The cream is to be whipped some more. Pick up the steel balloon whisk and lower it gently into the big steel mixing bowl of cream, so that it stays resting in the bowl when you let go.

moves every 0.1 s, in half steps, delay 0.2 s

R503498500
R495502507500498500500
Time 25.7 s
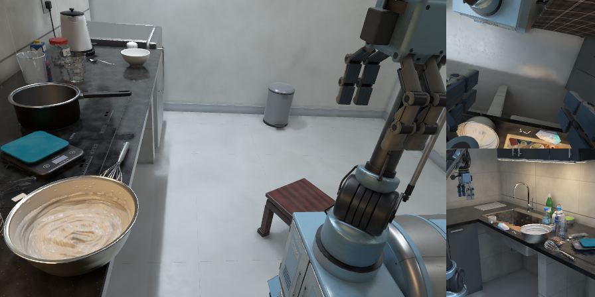C531 R556543347500600499510499401120

R481508521500494500500
R461516541500488500500
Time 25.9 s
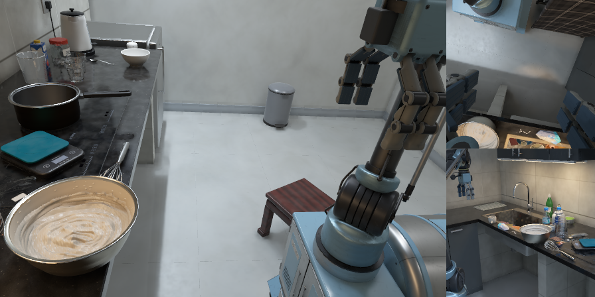C531 R556543347500600499510499401120

R443524559500482500460
R432528571501478502460
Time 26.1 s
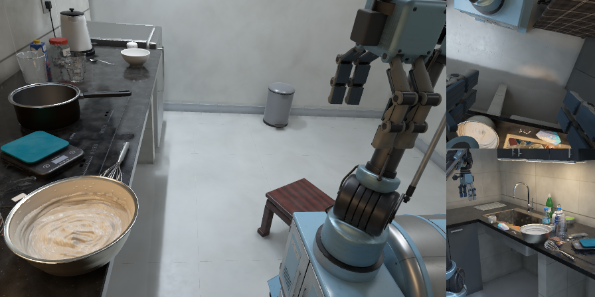C531 R553545350501600499513499401120

R426530576501476502460
R423530576501474502480
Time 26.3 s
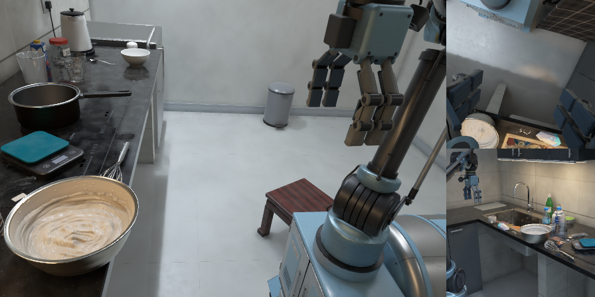C531 R546547357501600499520499402102

R421530577501472502500
R422530579503470503500
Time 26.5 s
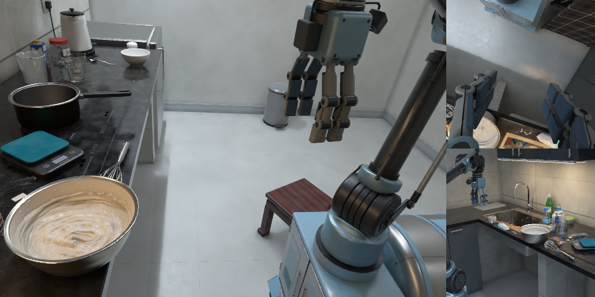C531 R538551364501600499529498404074

R422530579503470503500
R422530579503470503500
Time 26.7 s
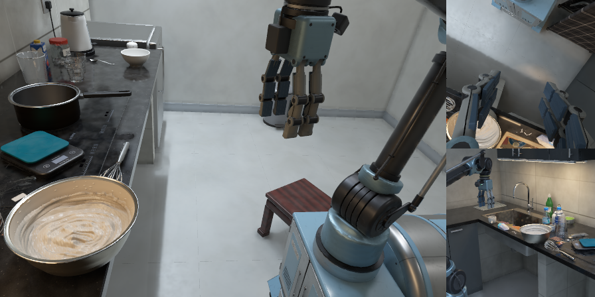C531 R530554372501600498539498408070

R420530578503468503500
R422530579503468503500
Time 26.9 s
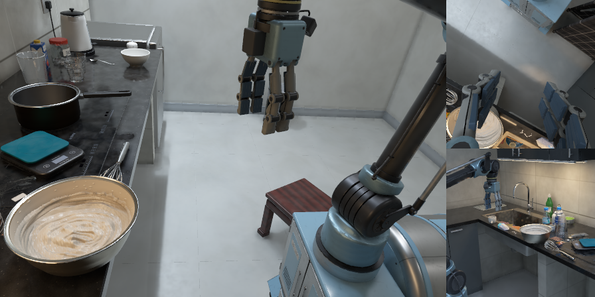C531 R522558380501600498549498413070

R421532577503466500500
R421532577503466500500
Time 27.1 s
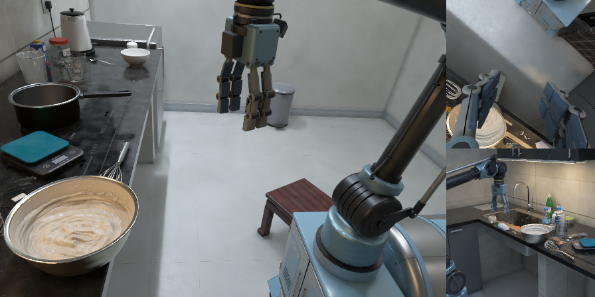C531 R515560386501600499556498417070

R420530578501466502500
R422530579503466503500
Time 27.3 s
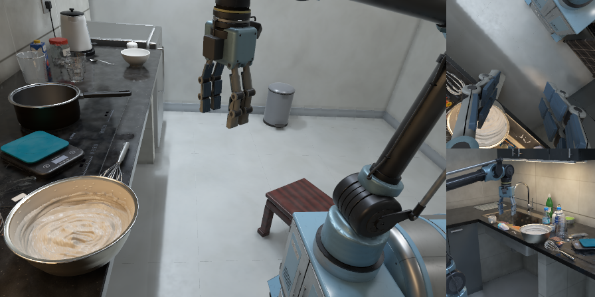C531 R505564395501600499568498427070

R420530578503466503500
R420530578501466502500
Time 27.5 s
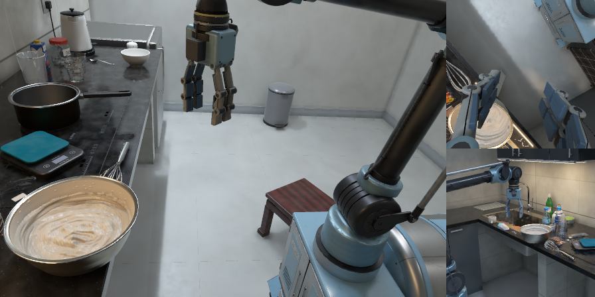C531 R496568403501600498576498435070

R421530580501466502500
R422532579503468500500
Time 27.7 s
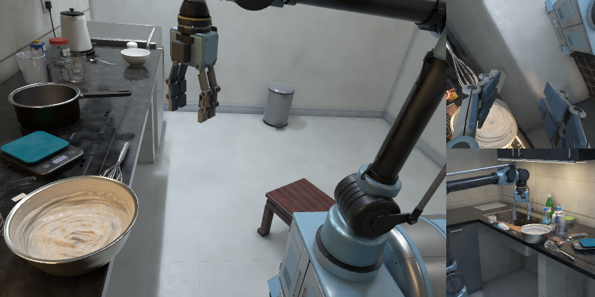C531 R488571411500600499583499445070

R421534577503468500500
R420538576501468502500
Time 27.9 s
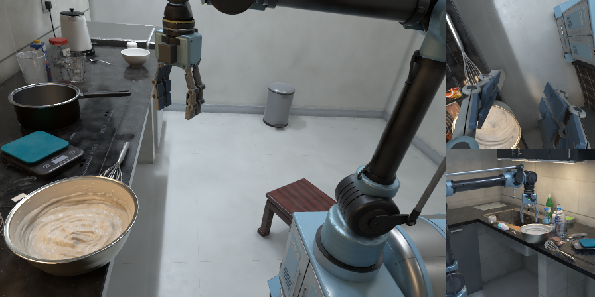C531 R480574419501600499590499455070

R424542575501468502500
R426548573501470502500
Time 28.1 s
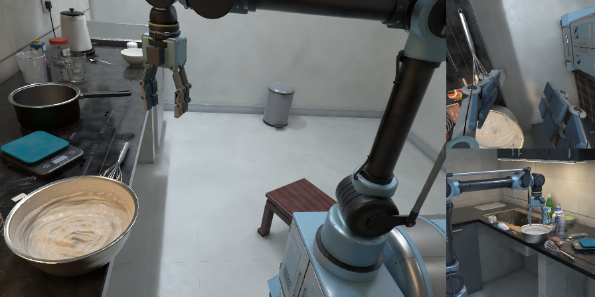C531 R471578427501600499594499466070

R426554570501470502500
R431560567501472502500
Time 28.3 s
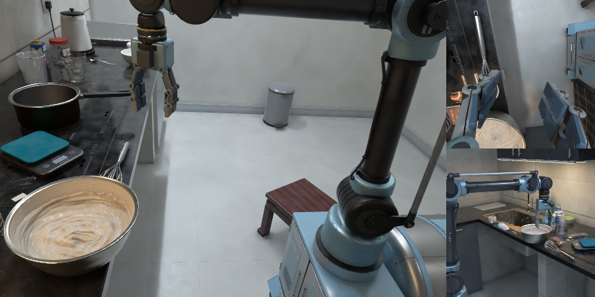C531 R465582433501600499597499474070

R435566566501472502500
R438572560501474502500
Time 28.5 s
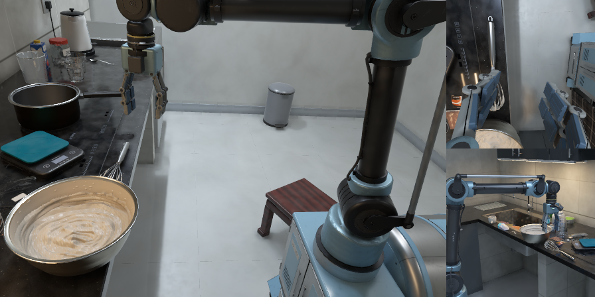C531 R457587440501600499599499484070

R441578558501476502500
R447580552501482502500
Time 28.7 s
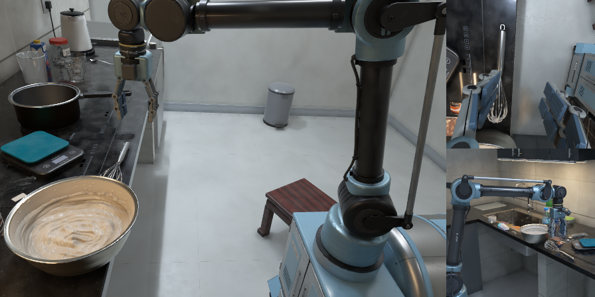C531 R449596448501600499600499497070

R452580549501490502500
R463570537
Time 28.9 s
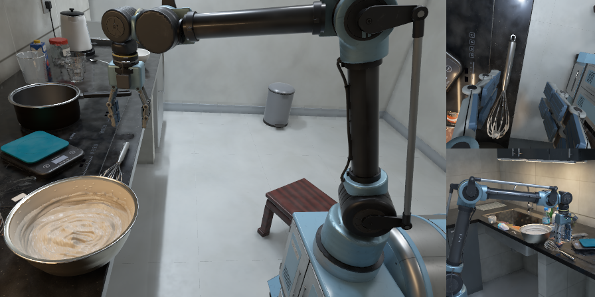C531 R444603452500600499600500503070

R475552526
R489528515
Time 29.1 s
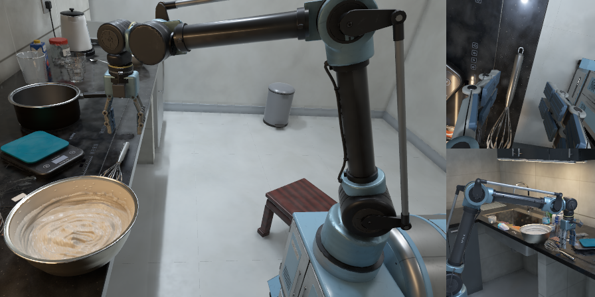C531 R437614458500600499600500508070

R495510507
hold
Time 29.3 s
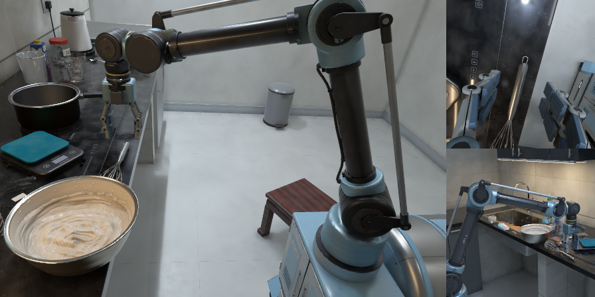C531 R435618460500600500600500508070

hold
R502496499500498500500
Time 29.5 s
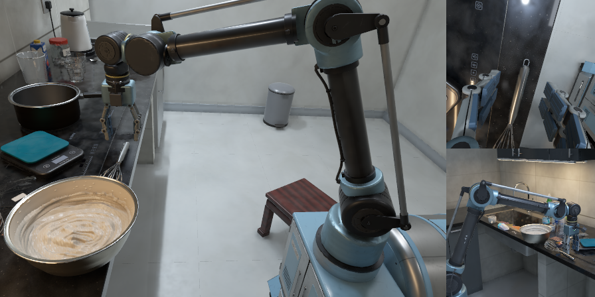C531 R435619461500600500600500508070

hold
R503500497500500500472
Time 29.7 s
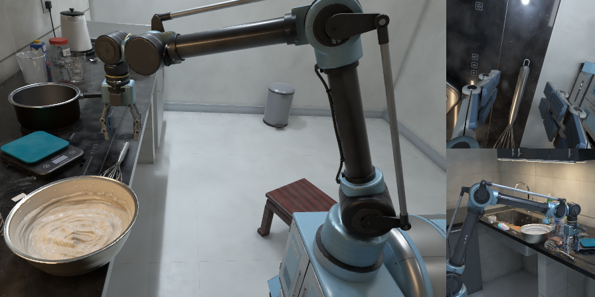C531 R435619461500600500600500508070

R503510495
R504522492
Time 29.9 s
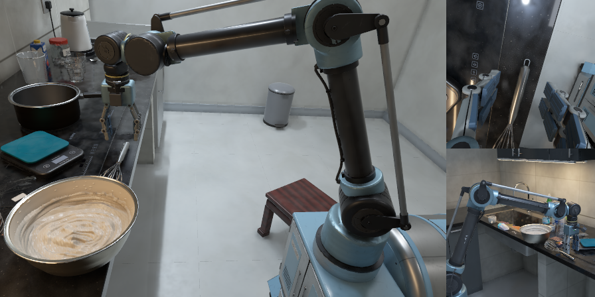C531 R435619461500600500600500509070

R504532492
R502536493
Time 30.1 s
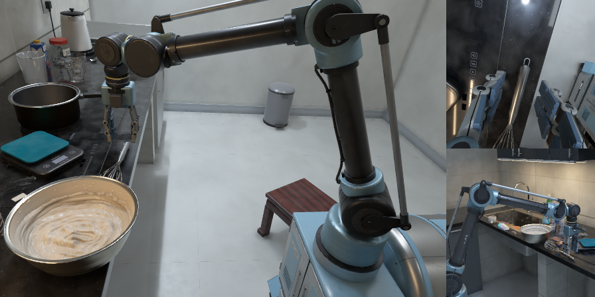C531 R435621460500600500600500508044

R502532496
R502522499
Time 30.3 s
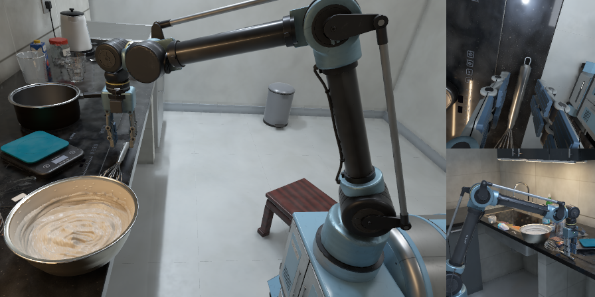C531 R435625459500600500600500508042

R503514500
R501510502
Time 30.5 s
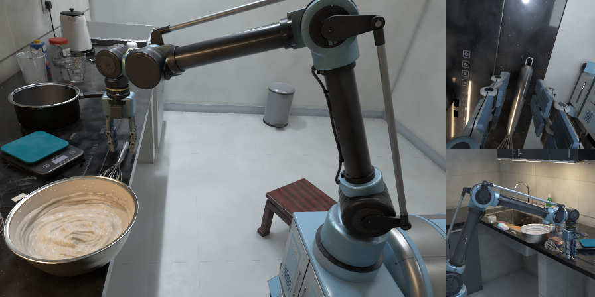C531 R435628459500600500600500508042

hold
hold
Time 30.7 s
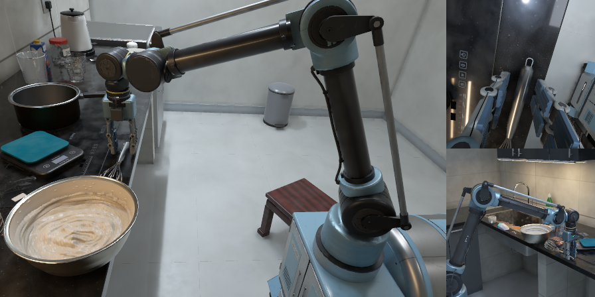C531 R435630459500600500600500508042

R503496500500500500460
R503498500500500500460
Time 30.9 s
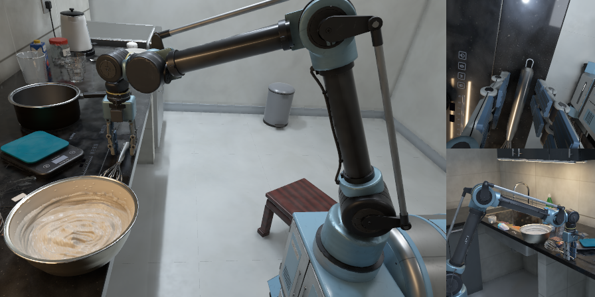C531 R435630459500600500600500508042

R503498500500500500460
hold
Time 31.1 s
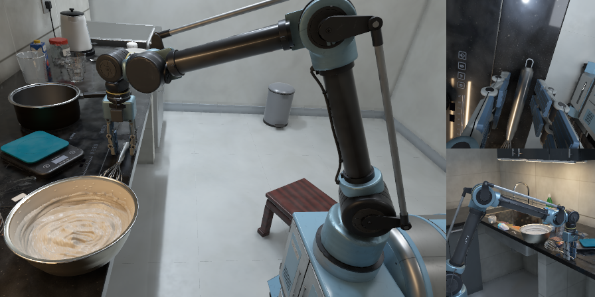C531 R435630459500600500600500508034

hold
hold
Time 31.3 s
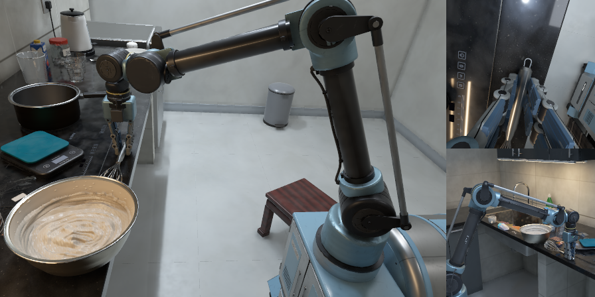C531 R435631459500600500600500508018

hold
hold
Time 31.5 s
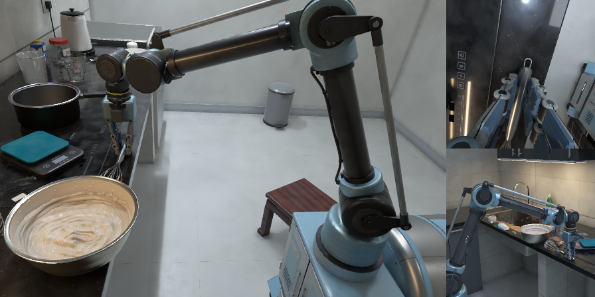C531 R435631459500600500600500508018

hold
hold
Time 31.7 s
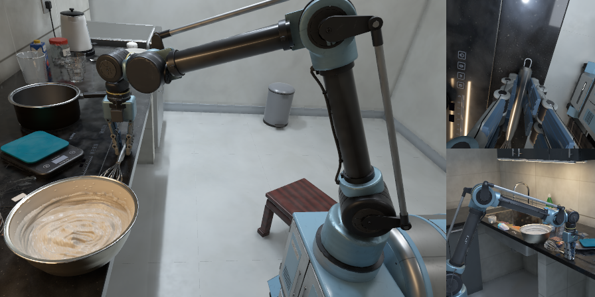C531 R435631459500600500600500508018

R503496500
R503494500
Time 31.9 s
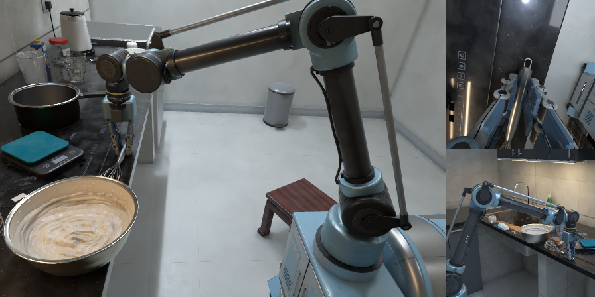C531 R435631459500600500600500508018

hold
hold
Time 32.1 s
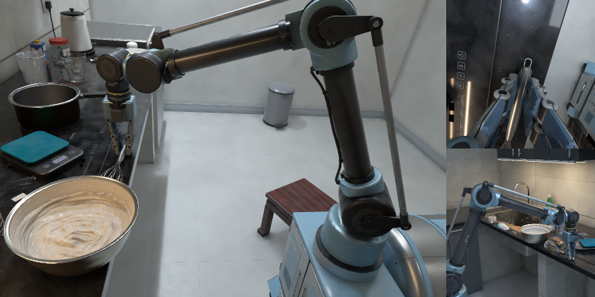C531 R435630459500600500600500508018

R501494502
R500480500
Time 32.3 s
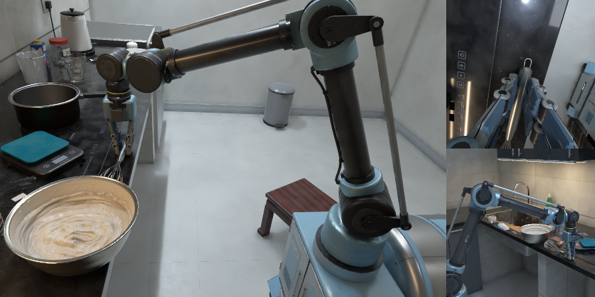C531 R435630459500600500600500508018

R498458501
R500430500
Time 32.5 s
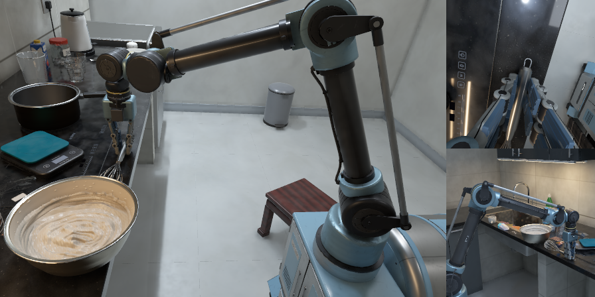C531 R435630459500600500600500508018

R503408500501502502500
R503392495
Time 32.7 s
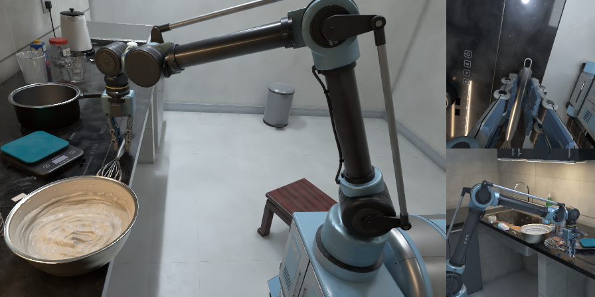C531 R435625459500600500600500508018

R502384487501500502500
R502384475508500501500
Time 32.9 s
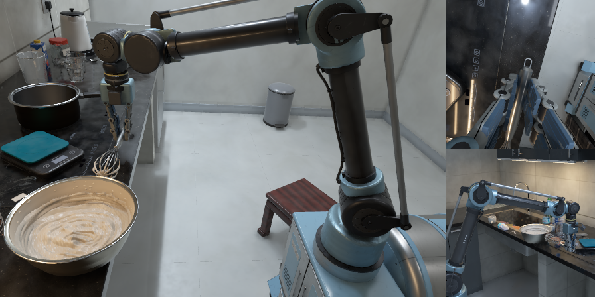C531 R435617459500600500600500508018

R503390461520500502500
R503408435528500502500
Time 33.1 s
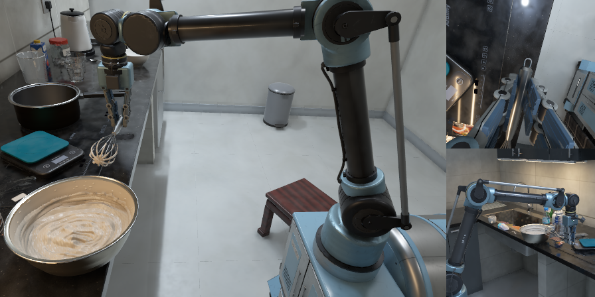C531 R435603458500600501600500508018

R501430415531500503500
R503456398531500503500
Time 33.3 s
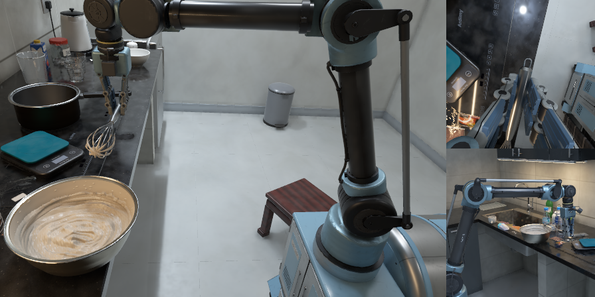C531 R435594454500600507600500507018

R502478388531500503500
R504492384531500503500
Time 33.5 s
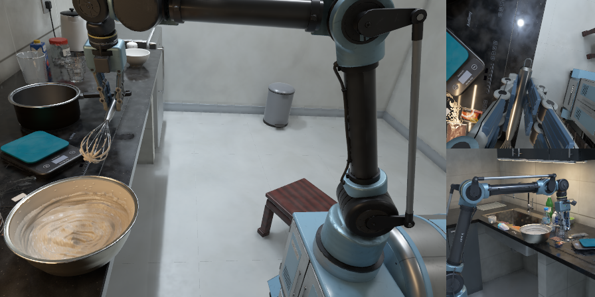C531 R435587446499598518600500507018

R502500385531500503500
R502506394528500502500
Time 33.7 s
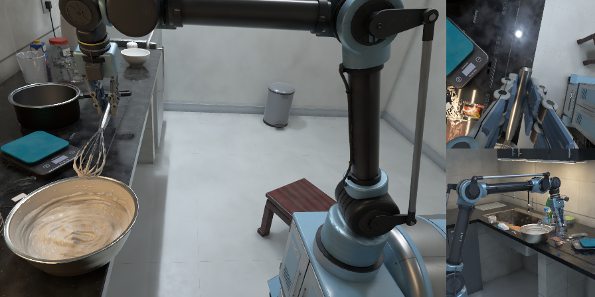C531 R436584432498595532600500507018

R501508402523500502500
R503508426516500500500
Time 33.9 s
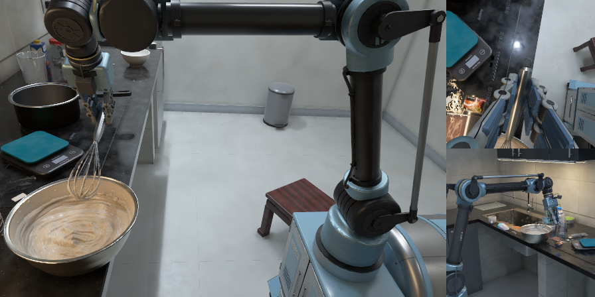C531 R436585423497592540600500507018

R501506449508500501500
R502502475503500500500
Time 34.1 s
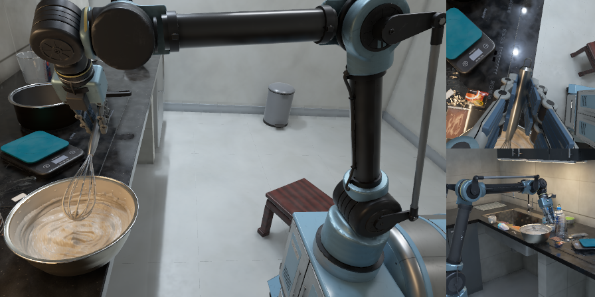C531 R436586410496587550600501508018

hold
hold
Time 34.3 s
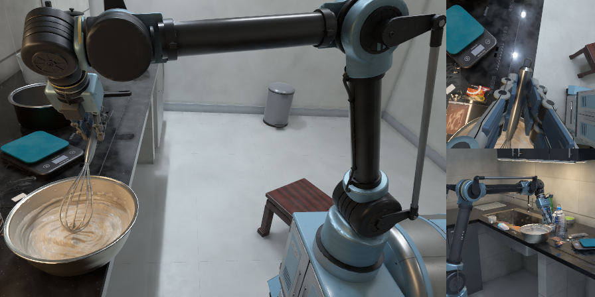C531 R436587406495585552600501508018

hold
R500506494
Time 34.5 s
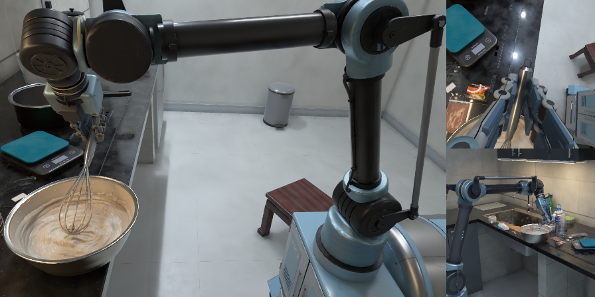C531 R436587406496585552600500508018

R500518487
R499530480502500499500
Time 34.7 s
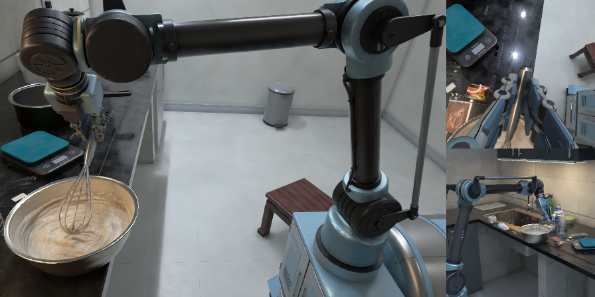C531 R436587406496585552600500508018

R499534477
R499538477
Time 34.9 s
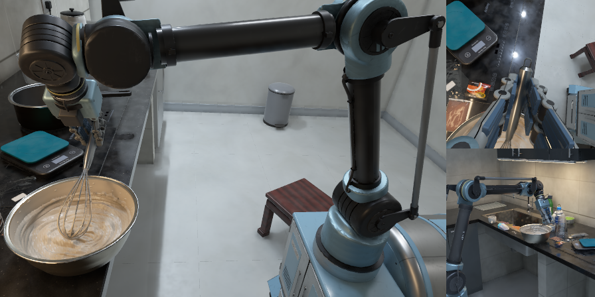C531 R436590404496585552600500508018

R499538480
R501532486
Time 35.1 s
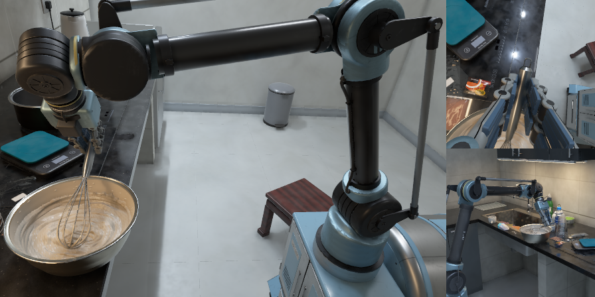C531 R436594402496585553600500508018

R501524492
R502516496
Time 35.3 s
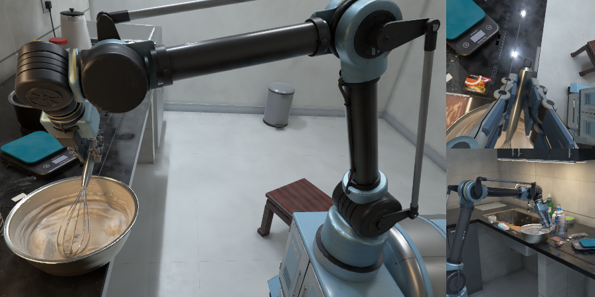C531 R435598400496585553600500508018

R500514497
R502510499
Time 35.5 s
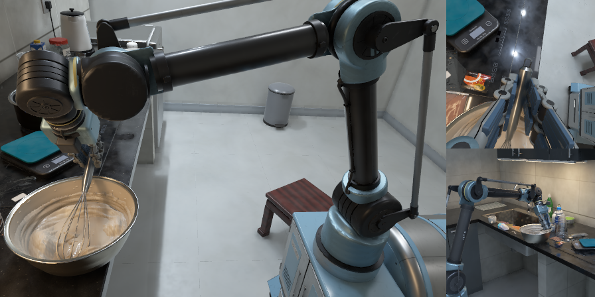C531 R435601399496585553600500508018

R502508499
R503504500
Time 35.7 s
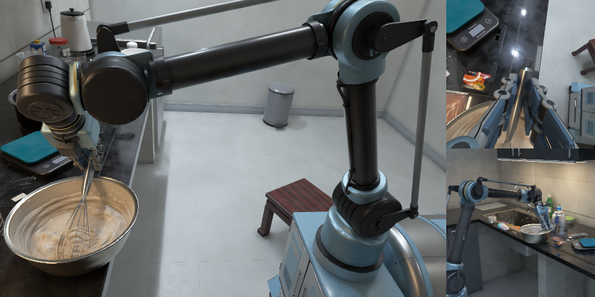C531 R435602399496585553600500508018

hold
hold
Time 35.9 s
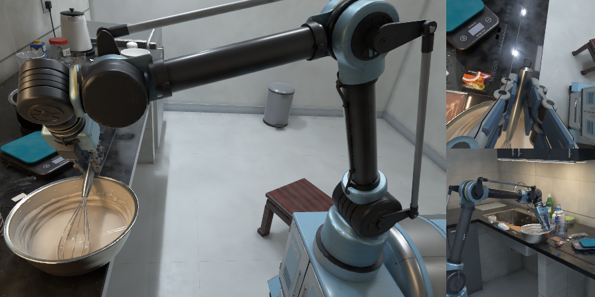C531 R435603399496585553600500508018

hold
hold
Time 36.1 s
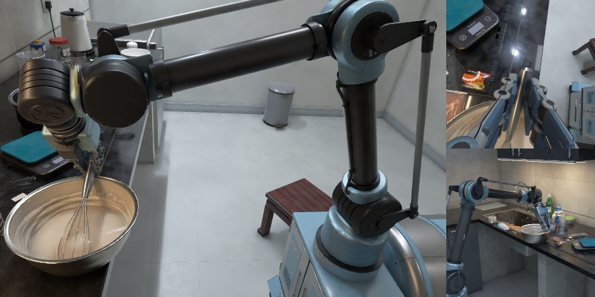C531 R435604399496585552600500508018

hold
R503496500500500500527
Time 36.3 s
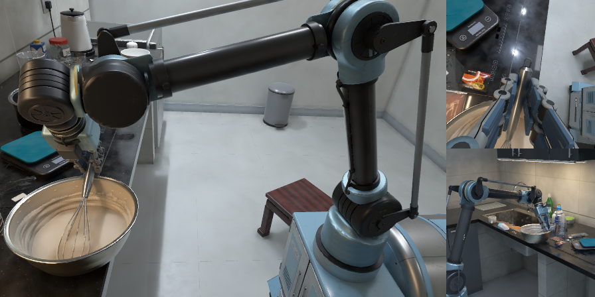C531 R435604399496585552600500508018

hold
hold
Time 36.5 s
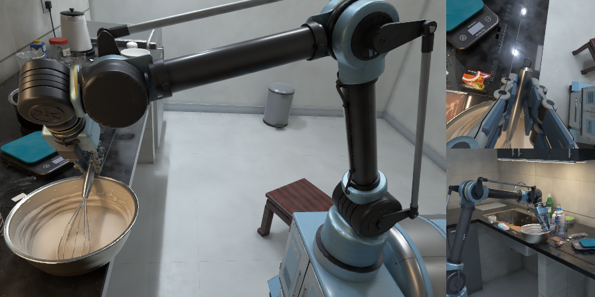C531 R435604399496585552600500508018

R500498500
R500494500
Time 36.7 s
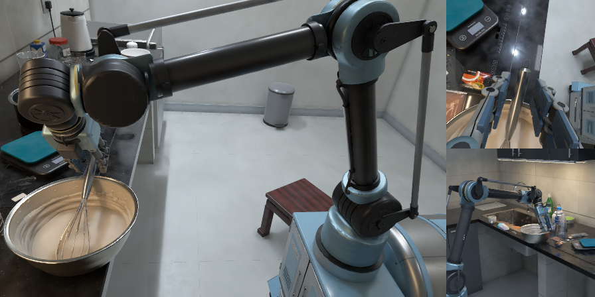C531 R436603399496585552600500508045

R502478499
R503456500
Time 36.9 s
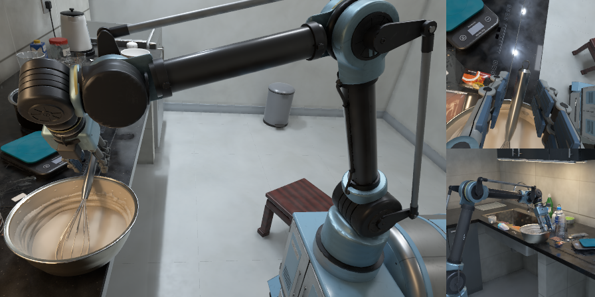C531 R435604399496585552600500508045

R502432506497500500500
R500418516490500501500
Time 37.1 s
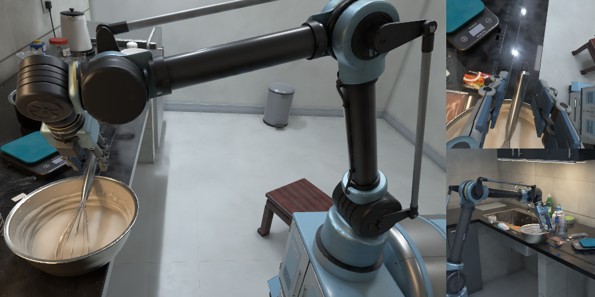C531 R435601399496585552600500508045

R502412527479500500500
R501412538470500499500
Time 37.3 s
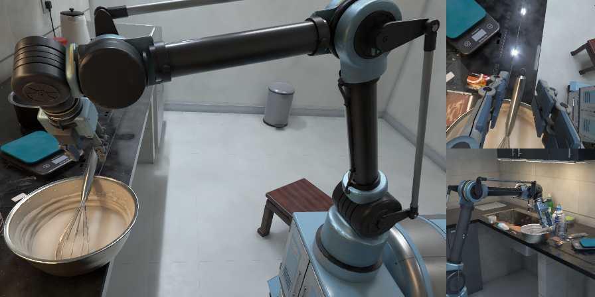C531 R435594399497586551600499508045

R500416547467498499500
R500424550467500499500
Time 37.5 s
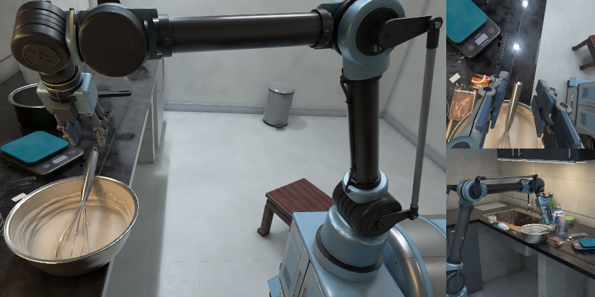C531 R435585402497590543600500507045

R501438544473500499500
R500456534482500500500
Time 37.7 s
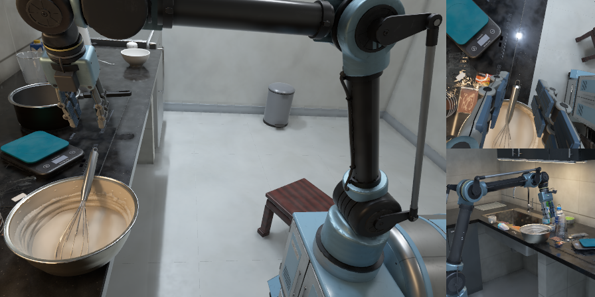C531 R435576407498595532600500508045

R501476517
R502490506
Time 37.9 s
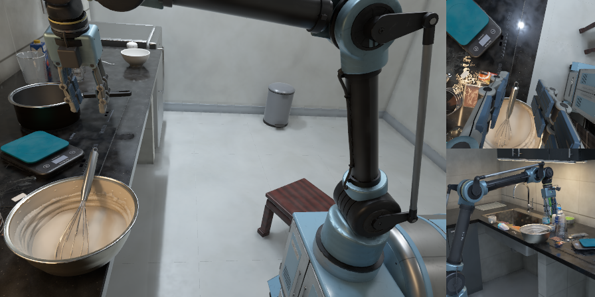C531 R434570411499597523600500508045

hold
R503498500500500500500
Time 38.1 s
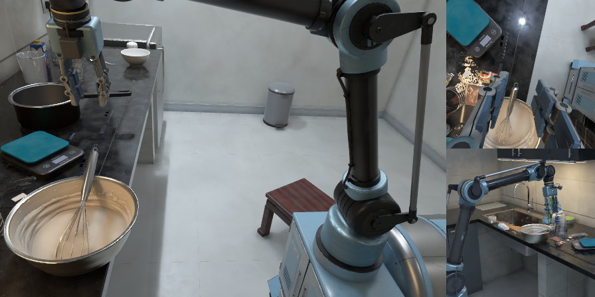C531 R434569413498598521600500508045

hold
hold
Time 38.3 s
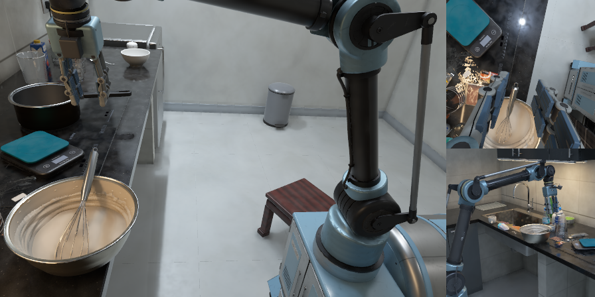C531 R434569413498598521600500508045

hold
hold
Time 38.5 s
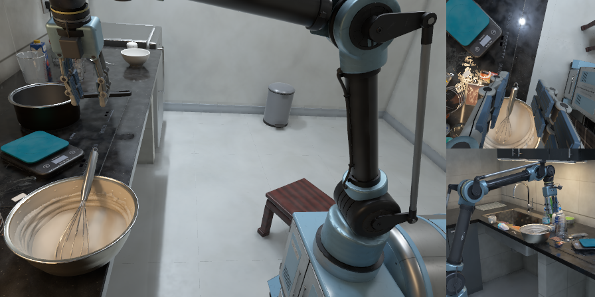C531 R434569413498598521600500508045

hold
hold
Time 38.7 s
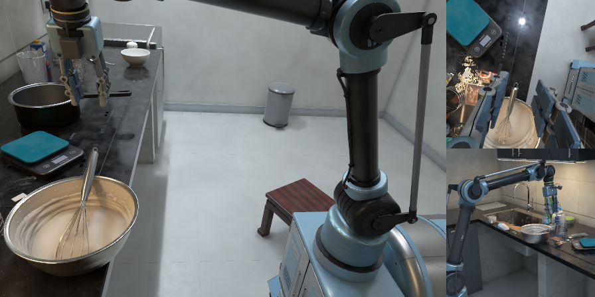C531 R434569413498598521600500508045

hold
hold
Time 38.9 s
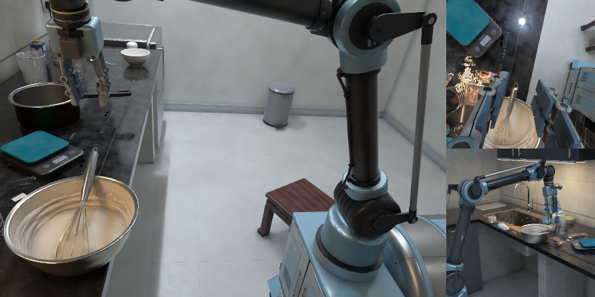C531 R434569413498598521600500508045

hold
hold
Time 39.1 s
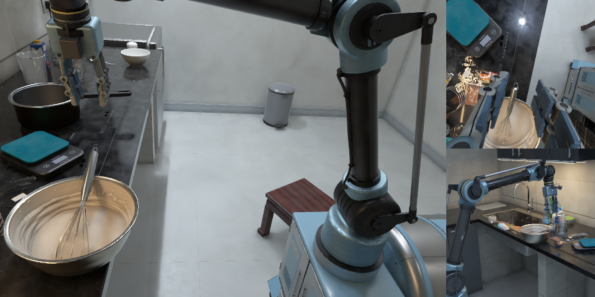C531 R434569413498598521600500508045

hold
hold
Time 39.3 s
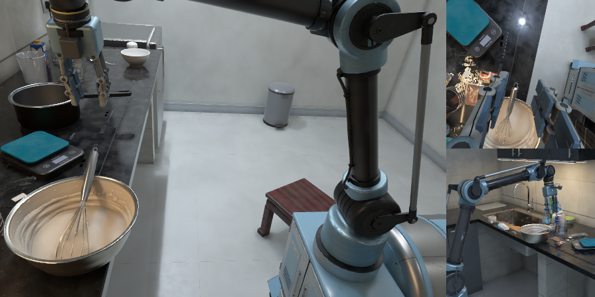C531 R434569413498598521600500508045

hold
hold
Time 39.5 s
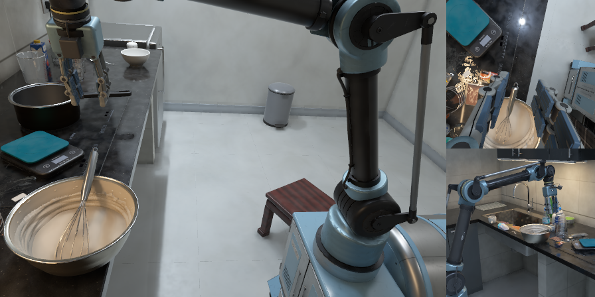C531 R434569413498598521600500508045

done
